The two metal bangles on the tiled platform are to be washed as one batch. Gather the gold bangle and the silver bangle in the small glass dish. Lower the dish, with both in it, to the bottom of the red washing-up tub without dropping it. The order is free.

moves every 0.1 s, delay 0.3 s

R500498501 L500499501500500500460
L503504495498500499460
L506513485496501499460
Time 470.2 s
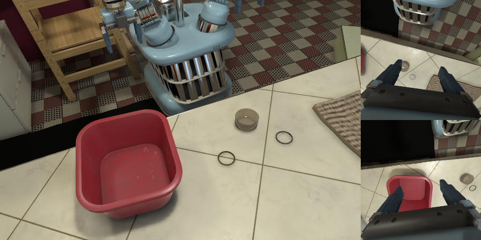C547 R446629457500600500591500543094e429580535 L558632516500600500590500543094e566575596

L511524473495501498460
L514532464494501497460
L516536460493501497461
L517538458493501498500
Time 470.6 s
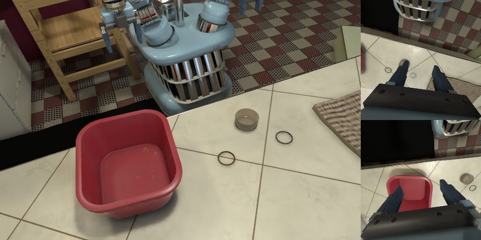C547 R446629457500600500590500543094e429581535 L560638510502600496591500542047e566576592

L518538458493501498500
L517538458493501497500
L517538457493501497500
L517538457493501497500
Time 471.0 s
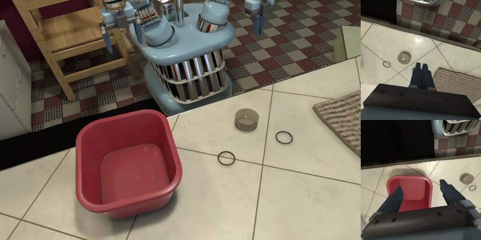C547 R446629457500600500590500543094e429580535 L567653493505599488591500541005e567581579

L517538457492501497500
L517538458492501497500
L517538458493501498500
L517539458493502497500
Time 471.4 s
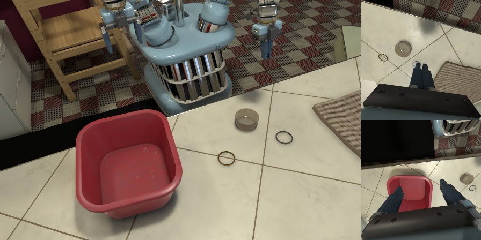C547 R446629457500600500590500543094e429580535 L573669476509597479592500539005e568589565

L517540458493501497500
L516539459493501497500
L516540460493501497500
L515541460492501497500
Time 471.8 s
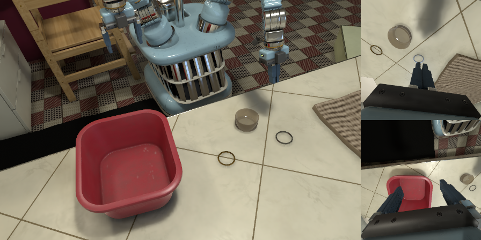C547 R446629457500600500590500543094e429580535 L580686459512595471593500537005e569603551

L515543462492501497500
L515544463493501497500
L514544467493501498500
L511542472493501498500
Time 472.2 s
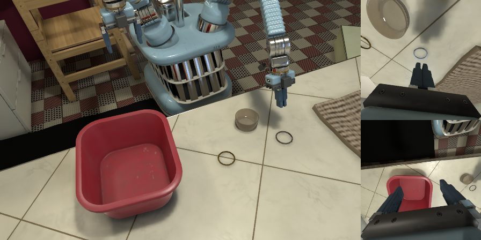C547 R446629457500600500590500543094e429580535 L586703443515592463593500536005e569621540

L508536481495501498500
L504530490
L502518496
L500507499
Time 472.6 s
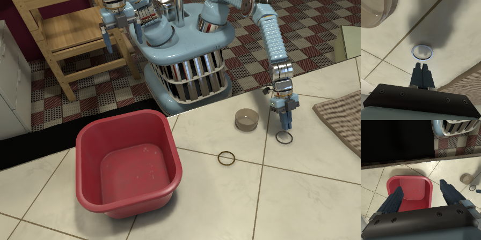C547 R446629457500600500590500543094e429580535 L591720432516588456594500535005e568643533

L500500500499500500500
hold
hold
hold
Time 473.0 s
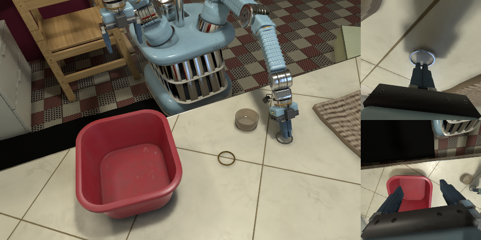C547 R446629457500600500590500543094e429580535 L591725430517588455594500535005e568649532

hold
L500497502
L500496502
hold
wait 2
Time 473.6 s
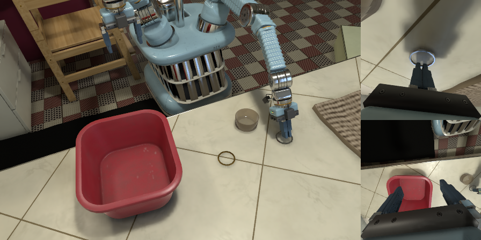C547 R446629457500600500590500543094e429580535 L591725431517588455594500535005e568648532

L500500501
L501501501
L501503501
L500504501
L500505501
L500505501
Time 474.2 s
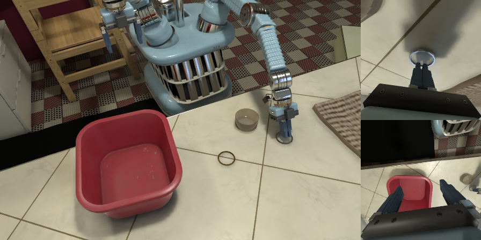C547 R446629457500600500590500543094e429580535 L591725431517588455594500535005e568648532

L500504501
L500504501
L500504501
L500505501
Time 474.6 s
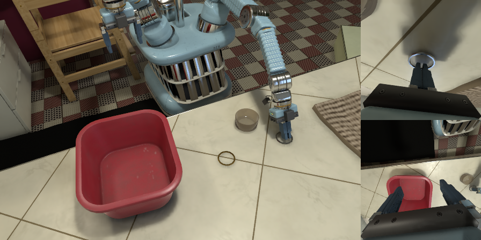C547 R446629457500600500590500543094e429580535 L591728431517588455594500535005e568651532

L500498501
hold
hold
hold
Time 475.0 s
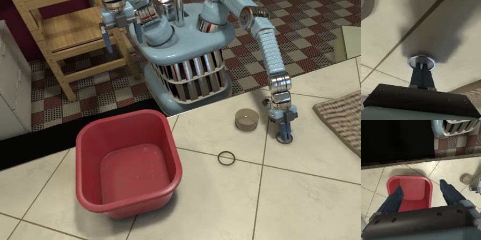C547 R446629458500600500590500543094e429580535 L591729431517588455594500535005e568651532

hold
hold
L500498501500500500529
hold
hold
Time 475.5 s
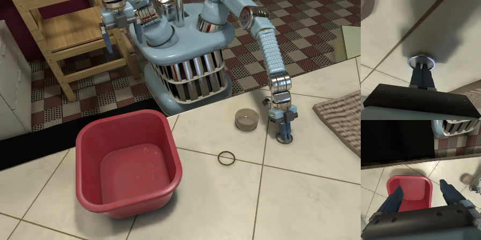C547 R446629457500600500590500543094e429580535 L591729431517588455594500535005e568651532

hold
hold
hold
L496489503
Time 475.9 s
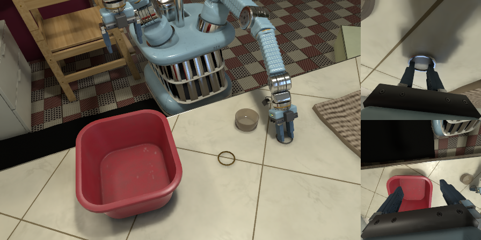C547 R446629457500600500590500543094e429580535 L591729431517588455594500535033e568651532

L490478506
L483466510
L476462514
L469466518
L462473522
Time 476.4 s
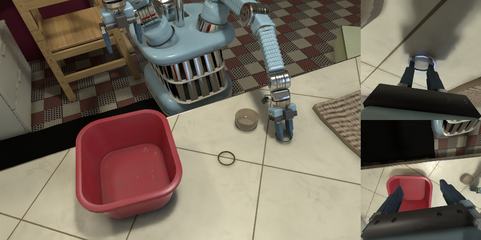C547 R446629457500600500590500543094e429580535 L589724432517588455594500535033e567640533

L457482524
L457489525
L460496523
L465498520
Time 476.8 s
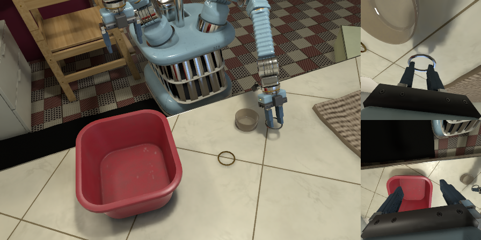C547 R446629457500600500590500543094e429580535 L575712439517588455594500535033e559620537

L472500516
L479499512
L488499507
hold
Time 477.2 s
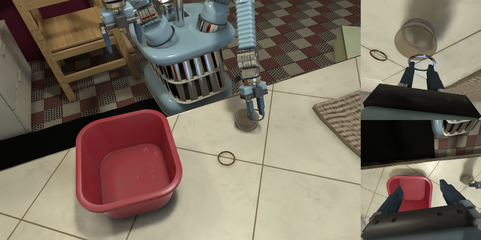C547 R446629457500600500590500543094e429580535 L560710448517588455594500535033e548612540

hold
hold
L501510502
L501522503
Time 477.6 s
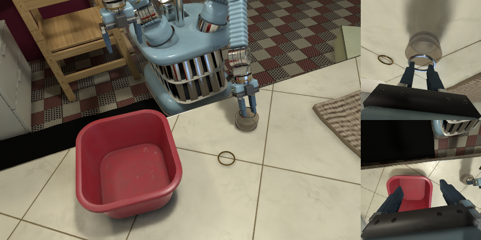C547 R446629457500600500590500543094e429580535 L556711450517588455594500535033e546611541

L501530502
L500530501
L501526501
L501519501
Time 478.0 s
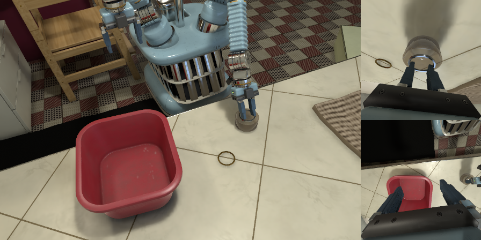C547 R446629457500600500590500543094e429580535 L556718450517588455594500535033e545615538

L500511500
hold
L500500501
L500499501
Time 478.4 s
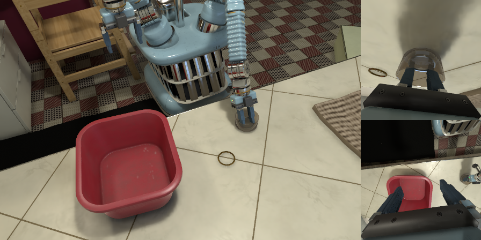C547 R446629457500600500590500543094e429580535 L556727451517588455594500535033e543620536

L500499501500500500490
L500499501500500500490
L500499501499500500483
hold
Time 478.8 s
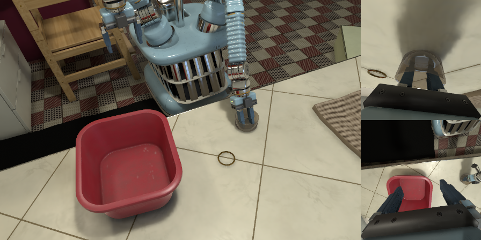C547 R446629457500600500590500543094e429580535 L556728450517588455594500535024e543621535

L501499500500500500500
hold
hold
hold
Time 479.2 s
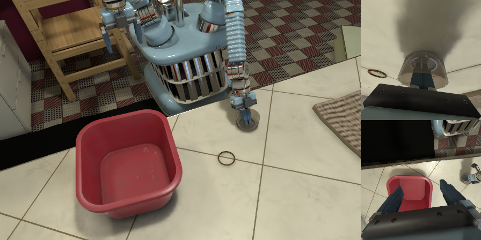C547 R446629457500600500590500543094e429580535 L556728451517588455594500535005e543621535

R509507496498500499460 L500487501
R519516490497500499460 L500474501
R529526484496500498460 L500459500
R535531481496500498460 L501452501
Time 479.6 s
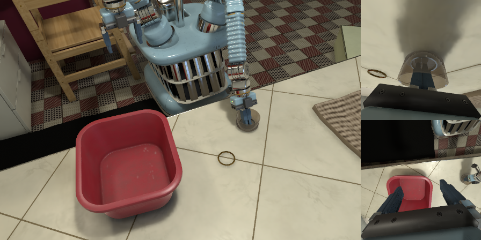C547 R447630457501600499590500543087e429581535 L556727451517588455594500535005e543620536

R538536479496500498460 L506448503
R540536478495500498464 L514449507
R540537478495500498500 L524453511
R540536478495500498500 L530458514
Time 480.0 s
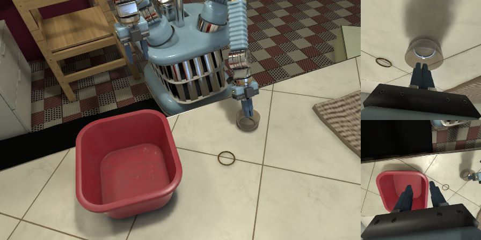C547 R460643449503600495590500543029e432583528 L557709451517588455594500535005e546609542

R539536478496500498500 L536463516
R539536478496500498500 L538466518
R539536478495500498500 L541469519
R539537478495500498500 L542472521
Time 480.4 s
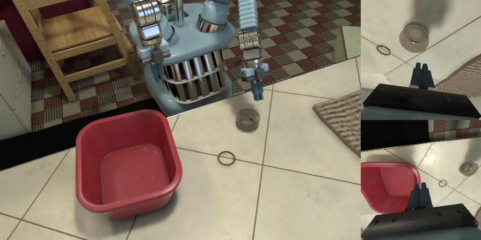C547 R476658440505599489591500543006e438589518 L568692456517588455594500535005e556598551

R539536478495500498500 L542473521
R539537478495500498500 L542474520
R538536478495500498500 L539476518
R537537478495500498500 L535479516
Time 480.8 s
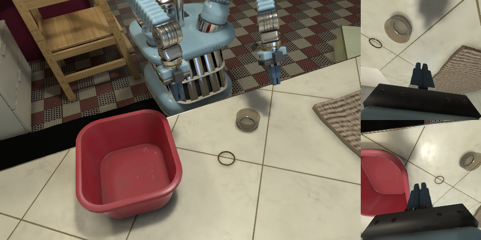C547 R492674431508598484590500543006e447597508 L584681464517588455594500535005e567592561

R538538478495500498500 L527483513
R537539479495500498500 L519487510
R535539479495500498500 L510492506
R535540479496500498500 L504496502
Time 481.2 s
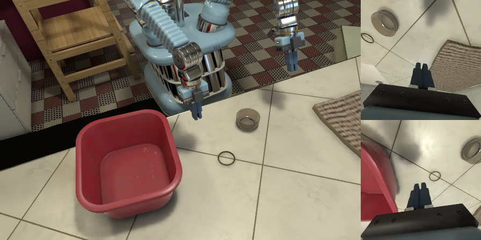C547 R507689422510597479590500543006e458609499 L598673470517588455594500535005e574589569

R534542480496500498500
R532543481495500498500
R527542484495500498500
R521540487496500498500
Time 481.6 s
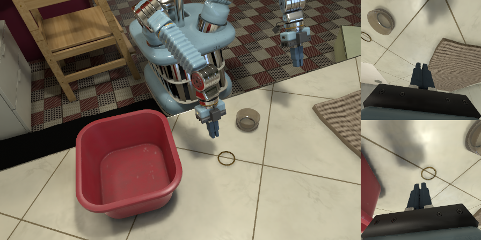C547 R521706414512596474590500543006e471625493 L601671472517588455594500535005e576589571

R512533492
R505525496
R501513498
hold
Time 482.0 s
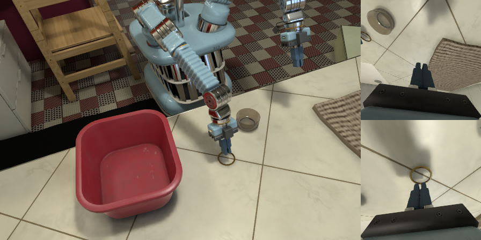C547 R530723409514594470590500543006e480643491 L601671472517588455594500535005e576589571

hold
hold
hold
hold
R499497501
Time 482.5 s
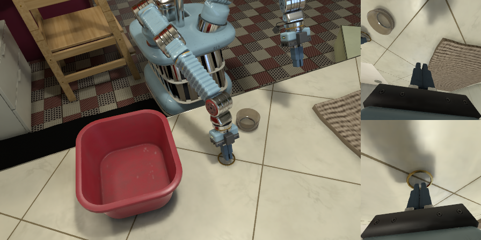C547 R531726408515594469590500543006e480646491 L601671472517588455594500535005e576589571

hold
R499497501
hold
R500497501
hold
R500499501
R499501502
R499503502
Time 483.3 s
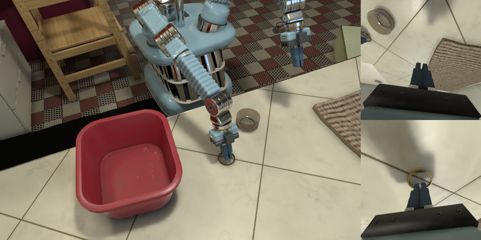C547 R531726409515594469590500543006e480645491 L601671472517588455594500535005e576589571

R499504502
R500505501
R500505501
R500504501
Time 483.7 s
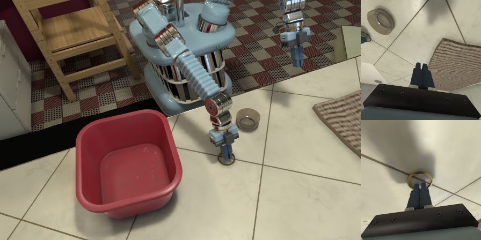C547 R530727409515594469590500543006e480645490 L601671472517588455594500535005e576589571

R499504501
R499504501
R500498501
hold
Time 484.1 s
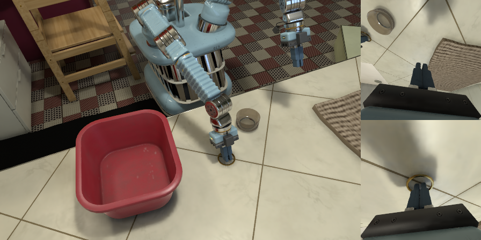C547 R531730409515594469590500543006e480647490 L601671472517588455594500535005e576589571

hold
hold
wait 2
R499498500500500500528
hold
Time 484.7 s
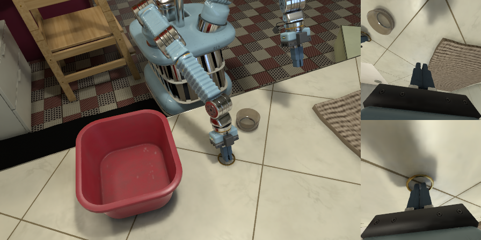C547 R531730409515594469590500543006e481647490 L601671472517588455594500535005e576589571

hold
hold
hold
hold
R503487507
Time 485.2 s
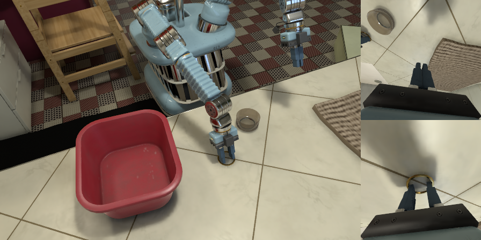C547 R530730409514594470590500543031e481647490 L601671472517588455594500535005e576589571

R508475514
R514464524
R518462532
R523466540
R526475545500500500500
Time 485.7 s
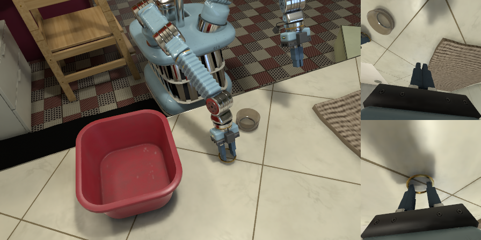C547 R533724412514594469590500543031e480637492 L601671472517588455594500535005e576589571

R529485549
R529491550
R527496547
R525498543
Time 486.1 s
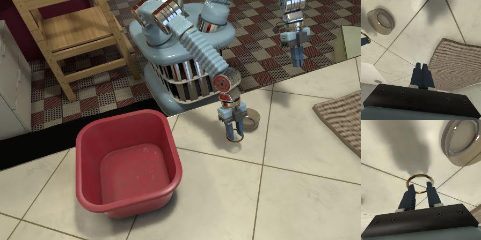C547 R542712429515594469590500543031e484620500 L601671472517588455594500535005e576589571

R520499534
R514499525
R507499513
R502499505
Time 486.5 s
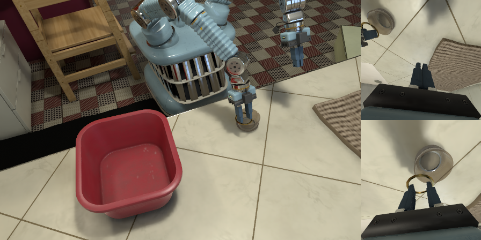C547 R553711447515594469590500543031e491613508 L601671472517588455594500535005e576589571

R500499501
hold
hold
R502508501
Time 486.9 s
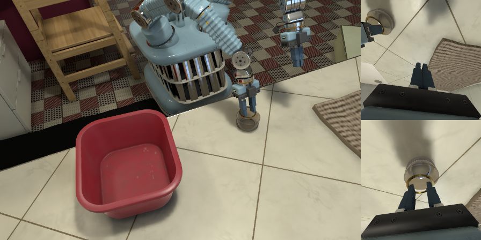C547 R556711452515594469590500543031e492612509 L601671472517588455594500535005e576589571

R504519501
R503527501
R501527501
R500523501
R499517501
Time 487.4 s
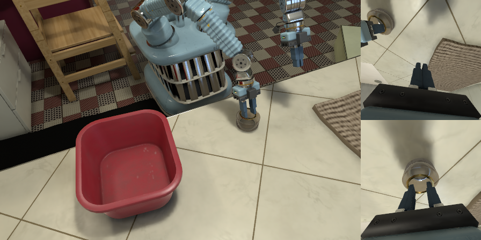C547 R557716452514594469590500543031e495616509 L601671472517588455594500535005e576589571

R499510500
R499504500
R500500500
hold
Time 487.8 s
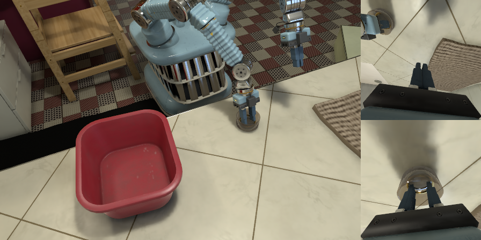C547 R557726452514594469590500543031e498621508 L601671472517588455594500535005e576589571

R500498501500500500490
R500498501500500500490
R500498500500500500486
hold
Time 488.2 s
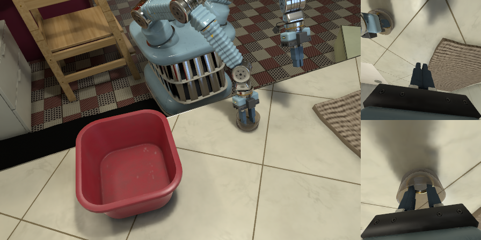C547 R557727452514594469590500543029e498621508 L601671472517588455594500535005e576589571

hold
hold
hold
hold
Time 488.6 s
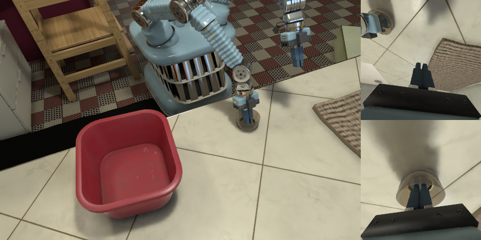C547 R557727452514594469590500543006e498621508 L601671472517588455594500535005e576589571

R499490501 L509498505
R500481501501500500517e492493498 L519498510
R501472503505498504500e488496494 L523498512
R503470505510495507517 L519498509
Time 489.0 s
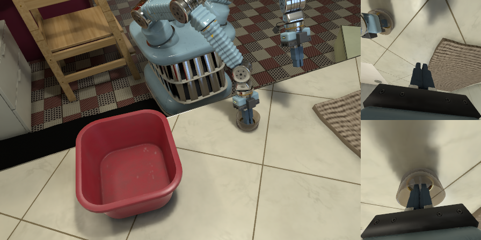C547 R557726452514594469590500543006e498621508 L601671472517588455594500535005e576589571

R510476511513493509500 L511498506
R517486515514493509500 L504498502
R518496517514493510500
R515500515513494509500
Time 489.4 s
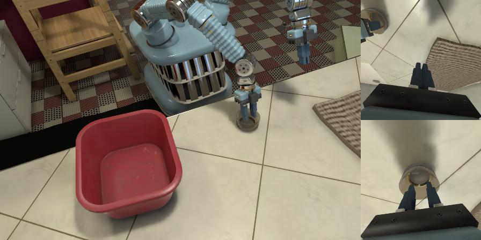C547 R558717453511596476589502546032e494619506 L609671475517588455594500535005e579589574

R508500510509496505500
hold
L499498501
hold
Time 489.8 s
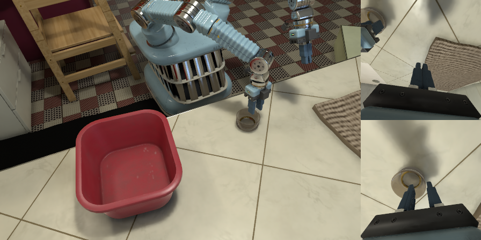C547 R565715459498600497583503555032e503634506 L610671476517588455594500535005e580589574

hold
R500507500
R500516499
R500520499
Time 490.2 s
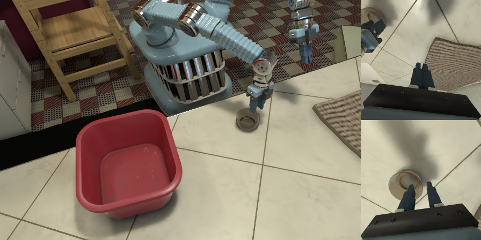C547 R565715460498600499583503556032e503634506 L610671476517588455594500535005e580589574

R500518500
R499514500
R499510501
hold
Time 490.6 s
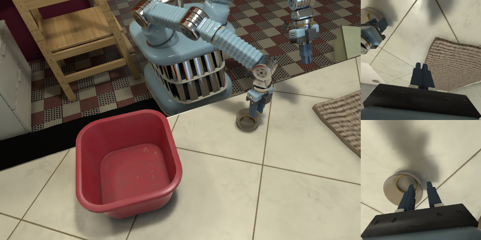C547 R565722459498600499583503555032e505639505 L610671476517588455594500535005e580589574

R500500500
hold
R499499501500500500468
R499498501
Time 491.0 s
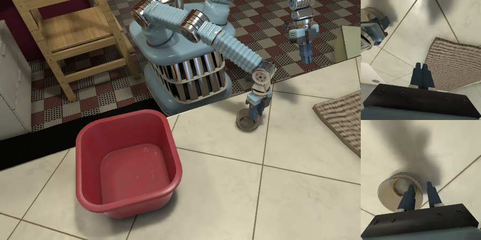C547 R565725459498600498583503555032e505641505 L610671476517588455594500535005e580589574

hold
hold
hold
hold
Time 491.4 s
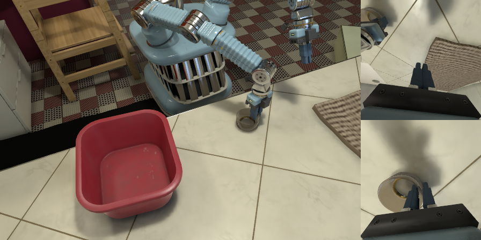C547 R565725459498600498583503555007e505641505 L610671476517588455594500535005e580589574

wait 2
R498490500
R496481499
R489471496
R482466494
R474458490
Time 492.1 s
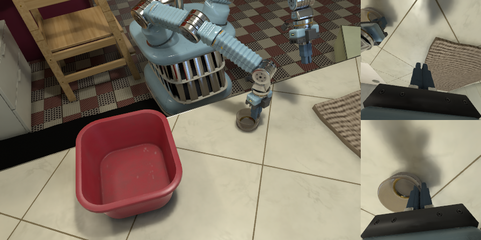C547 R565723459498600499583503555007e504639505 L610671476517588455594500535005e580589574

R470454489
R468452488500499501500
R468452488500497501500
R467454487500493501500
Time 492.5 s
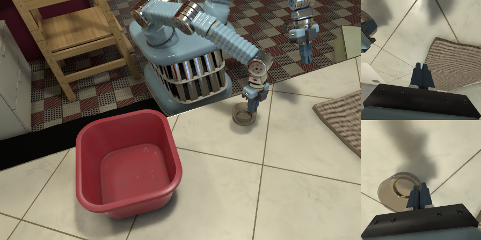C547 R557709456498600498583503555007e495626504 L610671476517588455594500535005e580589574

R465456486500490500500
R462461485500489500500
R458466483500489501500
R453473481500489501500
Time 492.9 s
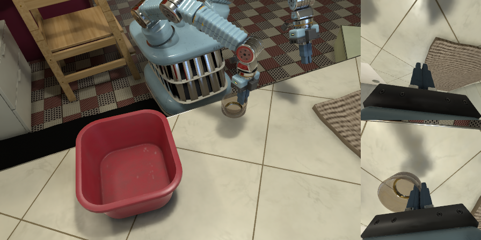C547 R544691451498600498579503561007e485614503 L610671476517588455594500535005e580589574

R451481481500489500500
R448488479500488500500
R448493479500488500500e468499493
R448497479500489501500e469502493
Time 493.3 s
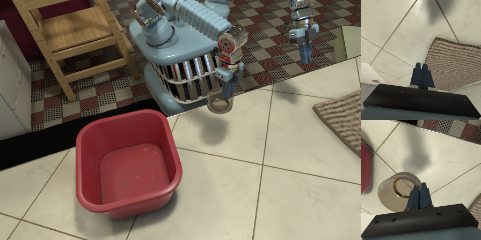C547 R527679443498600498569503572007e472607503 L610671476517588455594500535005e580589574

R448498479500489501500
R447498479500489500500
R447499479499488500500
R448498479499489500500
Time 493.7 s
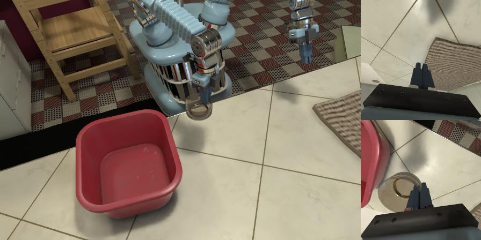C547 R506677435498600498556503583007e459607500 L610671476517588455594500535005e580589574

R448497479499489501500
R447498479500488501500
R447498479500488501500
R447499479500489500500
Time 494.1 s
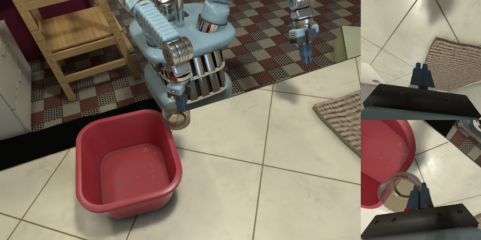C547 R485677426499600497542503591007e449609499 L610671476517588455594500535005e580589574

R449500480499489500500
R453505481499488501500
R458508484499489501500
R468509488499492500500
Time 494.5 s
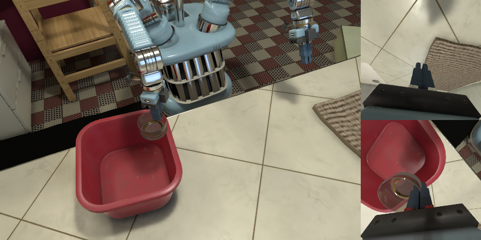C547 R464677417499600498527502596007e442615495 L610671476517588455594500535005e580589574

R477507492500495500500
R489503495
R496501498
R500498501
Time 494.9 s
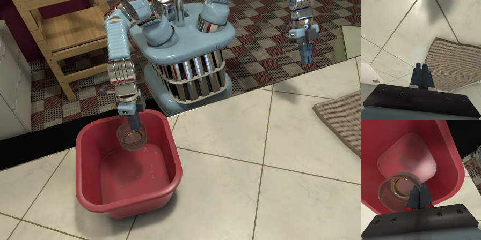C547 R448681411500600497514503599007e439623492 L610671476517588455594500535005e580589574

hold
R500497501499500500500
hold
hold
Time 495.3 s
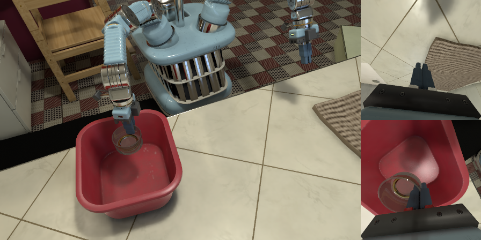C547 R446682410500600498512502599007e439625491 L610671476517588455594500535005e580589574

hold
hold
hold
R502497501
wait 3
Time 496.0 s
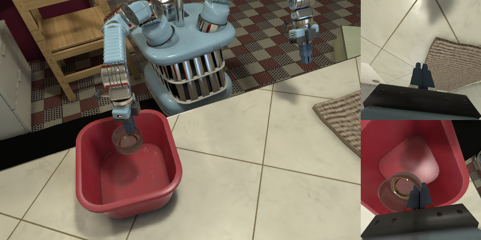C547 R446682410500600497512503599007e439624492 L610671476517588455594500535005e580589574

R500511501
R500525501
R500537501
R500542501
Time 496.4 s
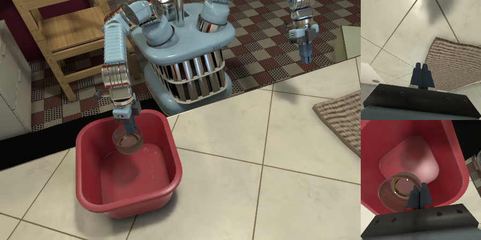C547 R447682410500600497512503599007e439624491 L610671476517588455594500535005e580589574

R499545501
R499544501
R500541501
R500538501
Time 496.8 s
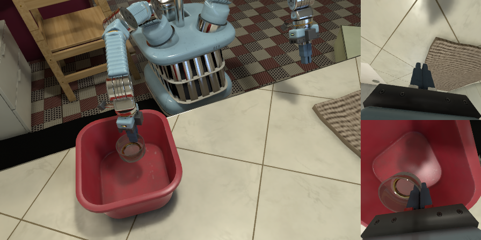C547 R447699410500600497512503599007e437629490 L610671476517588455594500535005e580589574

R500531501
R500524501
R500517501
R500512501
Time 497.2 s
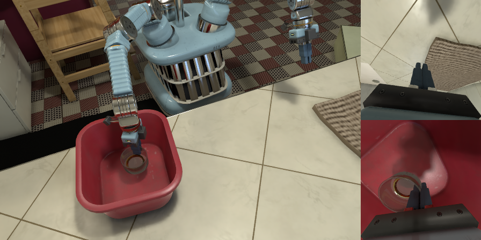C547 R446716410500600497512503599007e436636488 L610671476517588455594500535005e580589574

R500506500
R500503500500500500517
hold
hold
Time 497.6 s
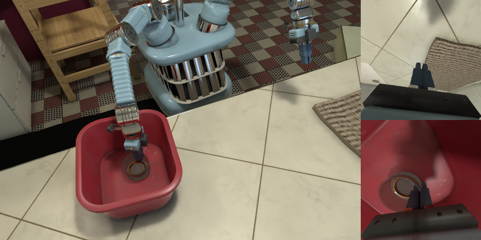C547 R446724410500600497512503599007e437640487 L610671476517588455594500535005e580589574

hold
hold
hold
R500487501
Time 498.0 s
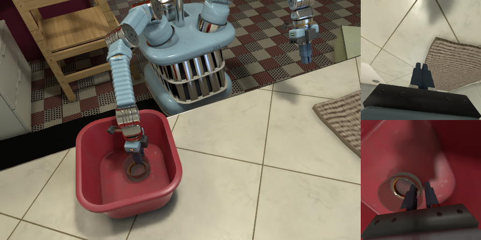C547 R446724410500600497512503599024e437640487 L610671476517588455594500535005e580589574

R500475501
R500461501
R500455501500500500540e498482505
R500449501500500500540
R500449501500500500540
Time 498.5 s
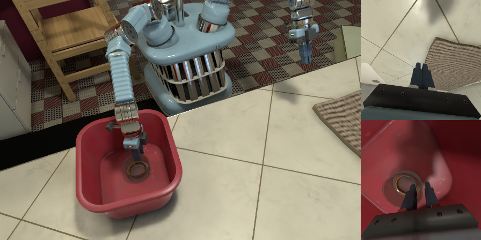C547 R446716410500600497512503599024e436635488 L610671476517588455594500535005e580589574

R498447501500500500540
R496449501500500500535
R493452502
R491456502
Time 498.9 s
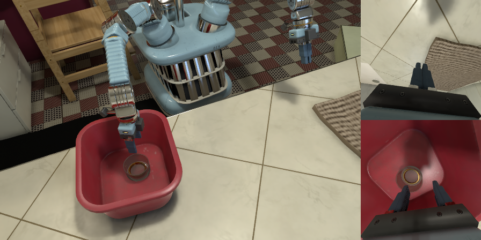C547 R446696410500600497512503599074e436627491 L610671476517588455594500535005e580589574

R491463502
R492471502
R495483502
hold
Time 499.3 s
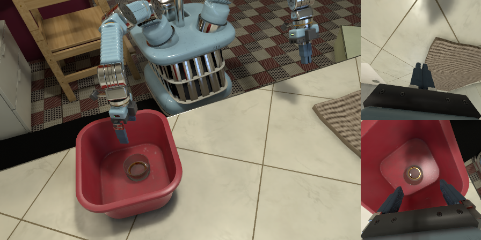C547 R443679410500600497512503599094e437623492 L610671476517588455594500535005e580589574

hold
hold
hold
L500498501500500500540
L500498501500500500540
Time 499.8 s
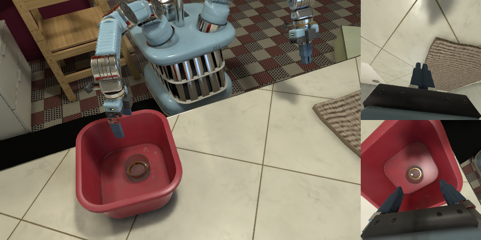C547 R441675410500600497512503599094e438623492 L610671476517588455594500535005e580589574

L500498501500500500540
L501499501500500500540
L501499501500500500540
L500499501500500500540
L500498500500500500540
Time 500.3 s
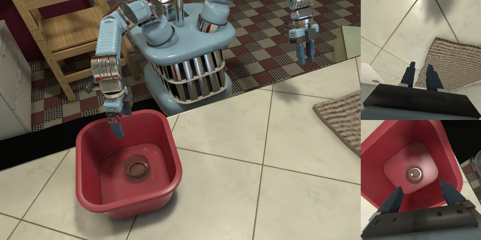C547 R441675410500600497512503599094e438623492 L610671476517588455594500535044e580589574

L500498500500500500535
L500499501
hold
hold
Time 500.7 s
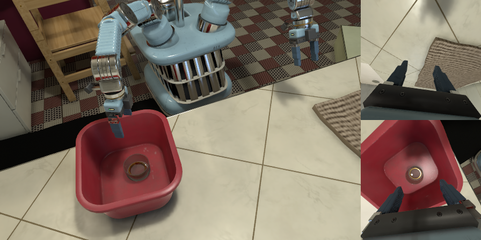C547 R441675410500600497512503599094e438623492 L610671476517588455594500535081e580589574

hold
hold
hold
hold
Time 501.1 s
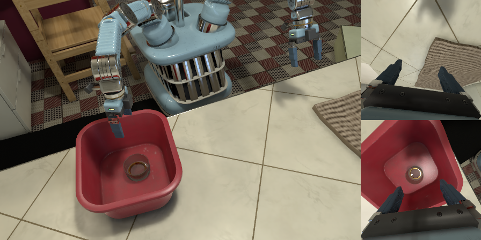C547 R441675410500600497512503599094e438623492 L610671476517588455594500535094e580589574

hold
hold
hold
hold
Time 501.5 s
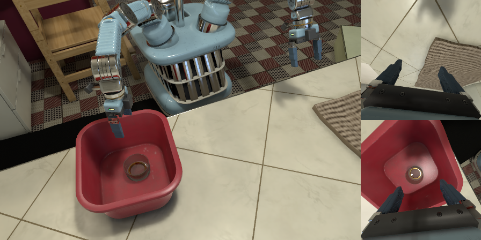C547 R441675410500600497512503599094e438623492 L610671476517588455594500535094e580589574

hold
hold
hold
hold
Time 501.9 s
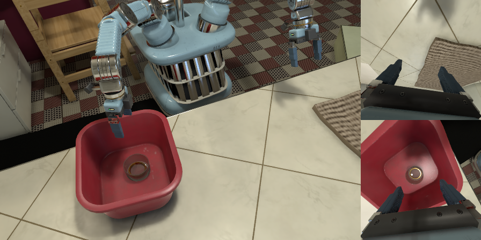C547 R441675410500600497512503599094e438623492 L610671476517588455594500535094e580589574

done
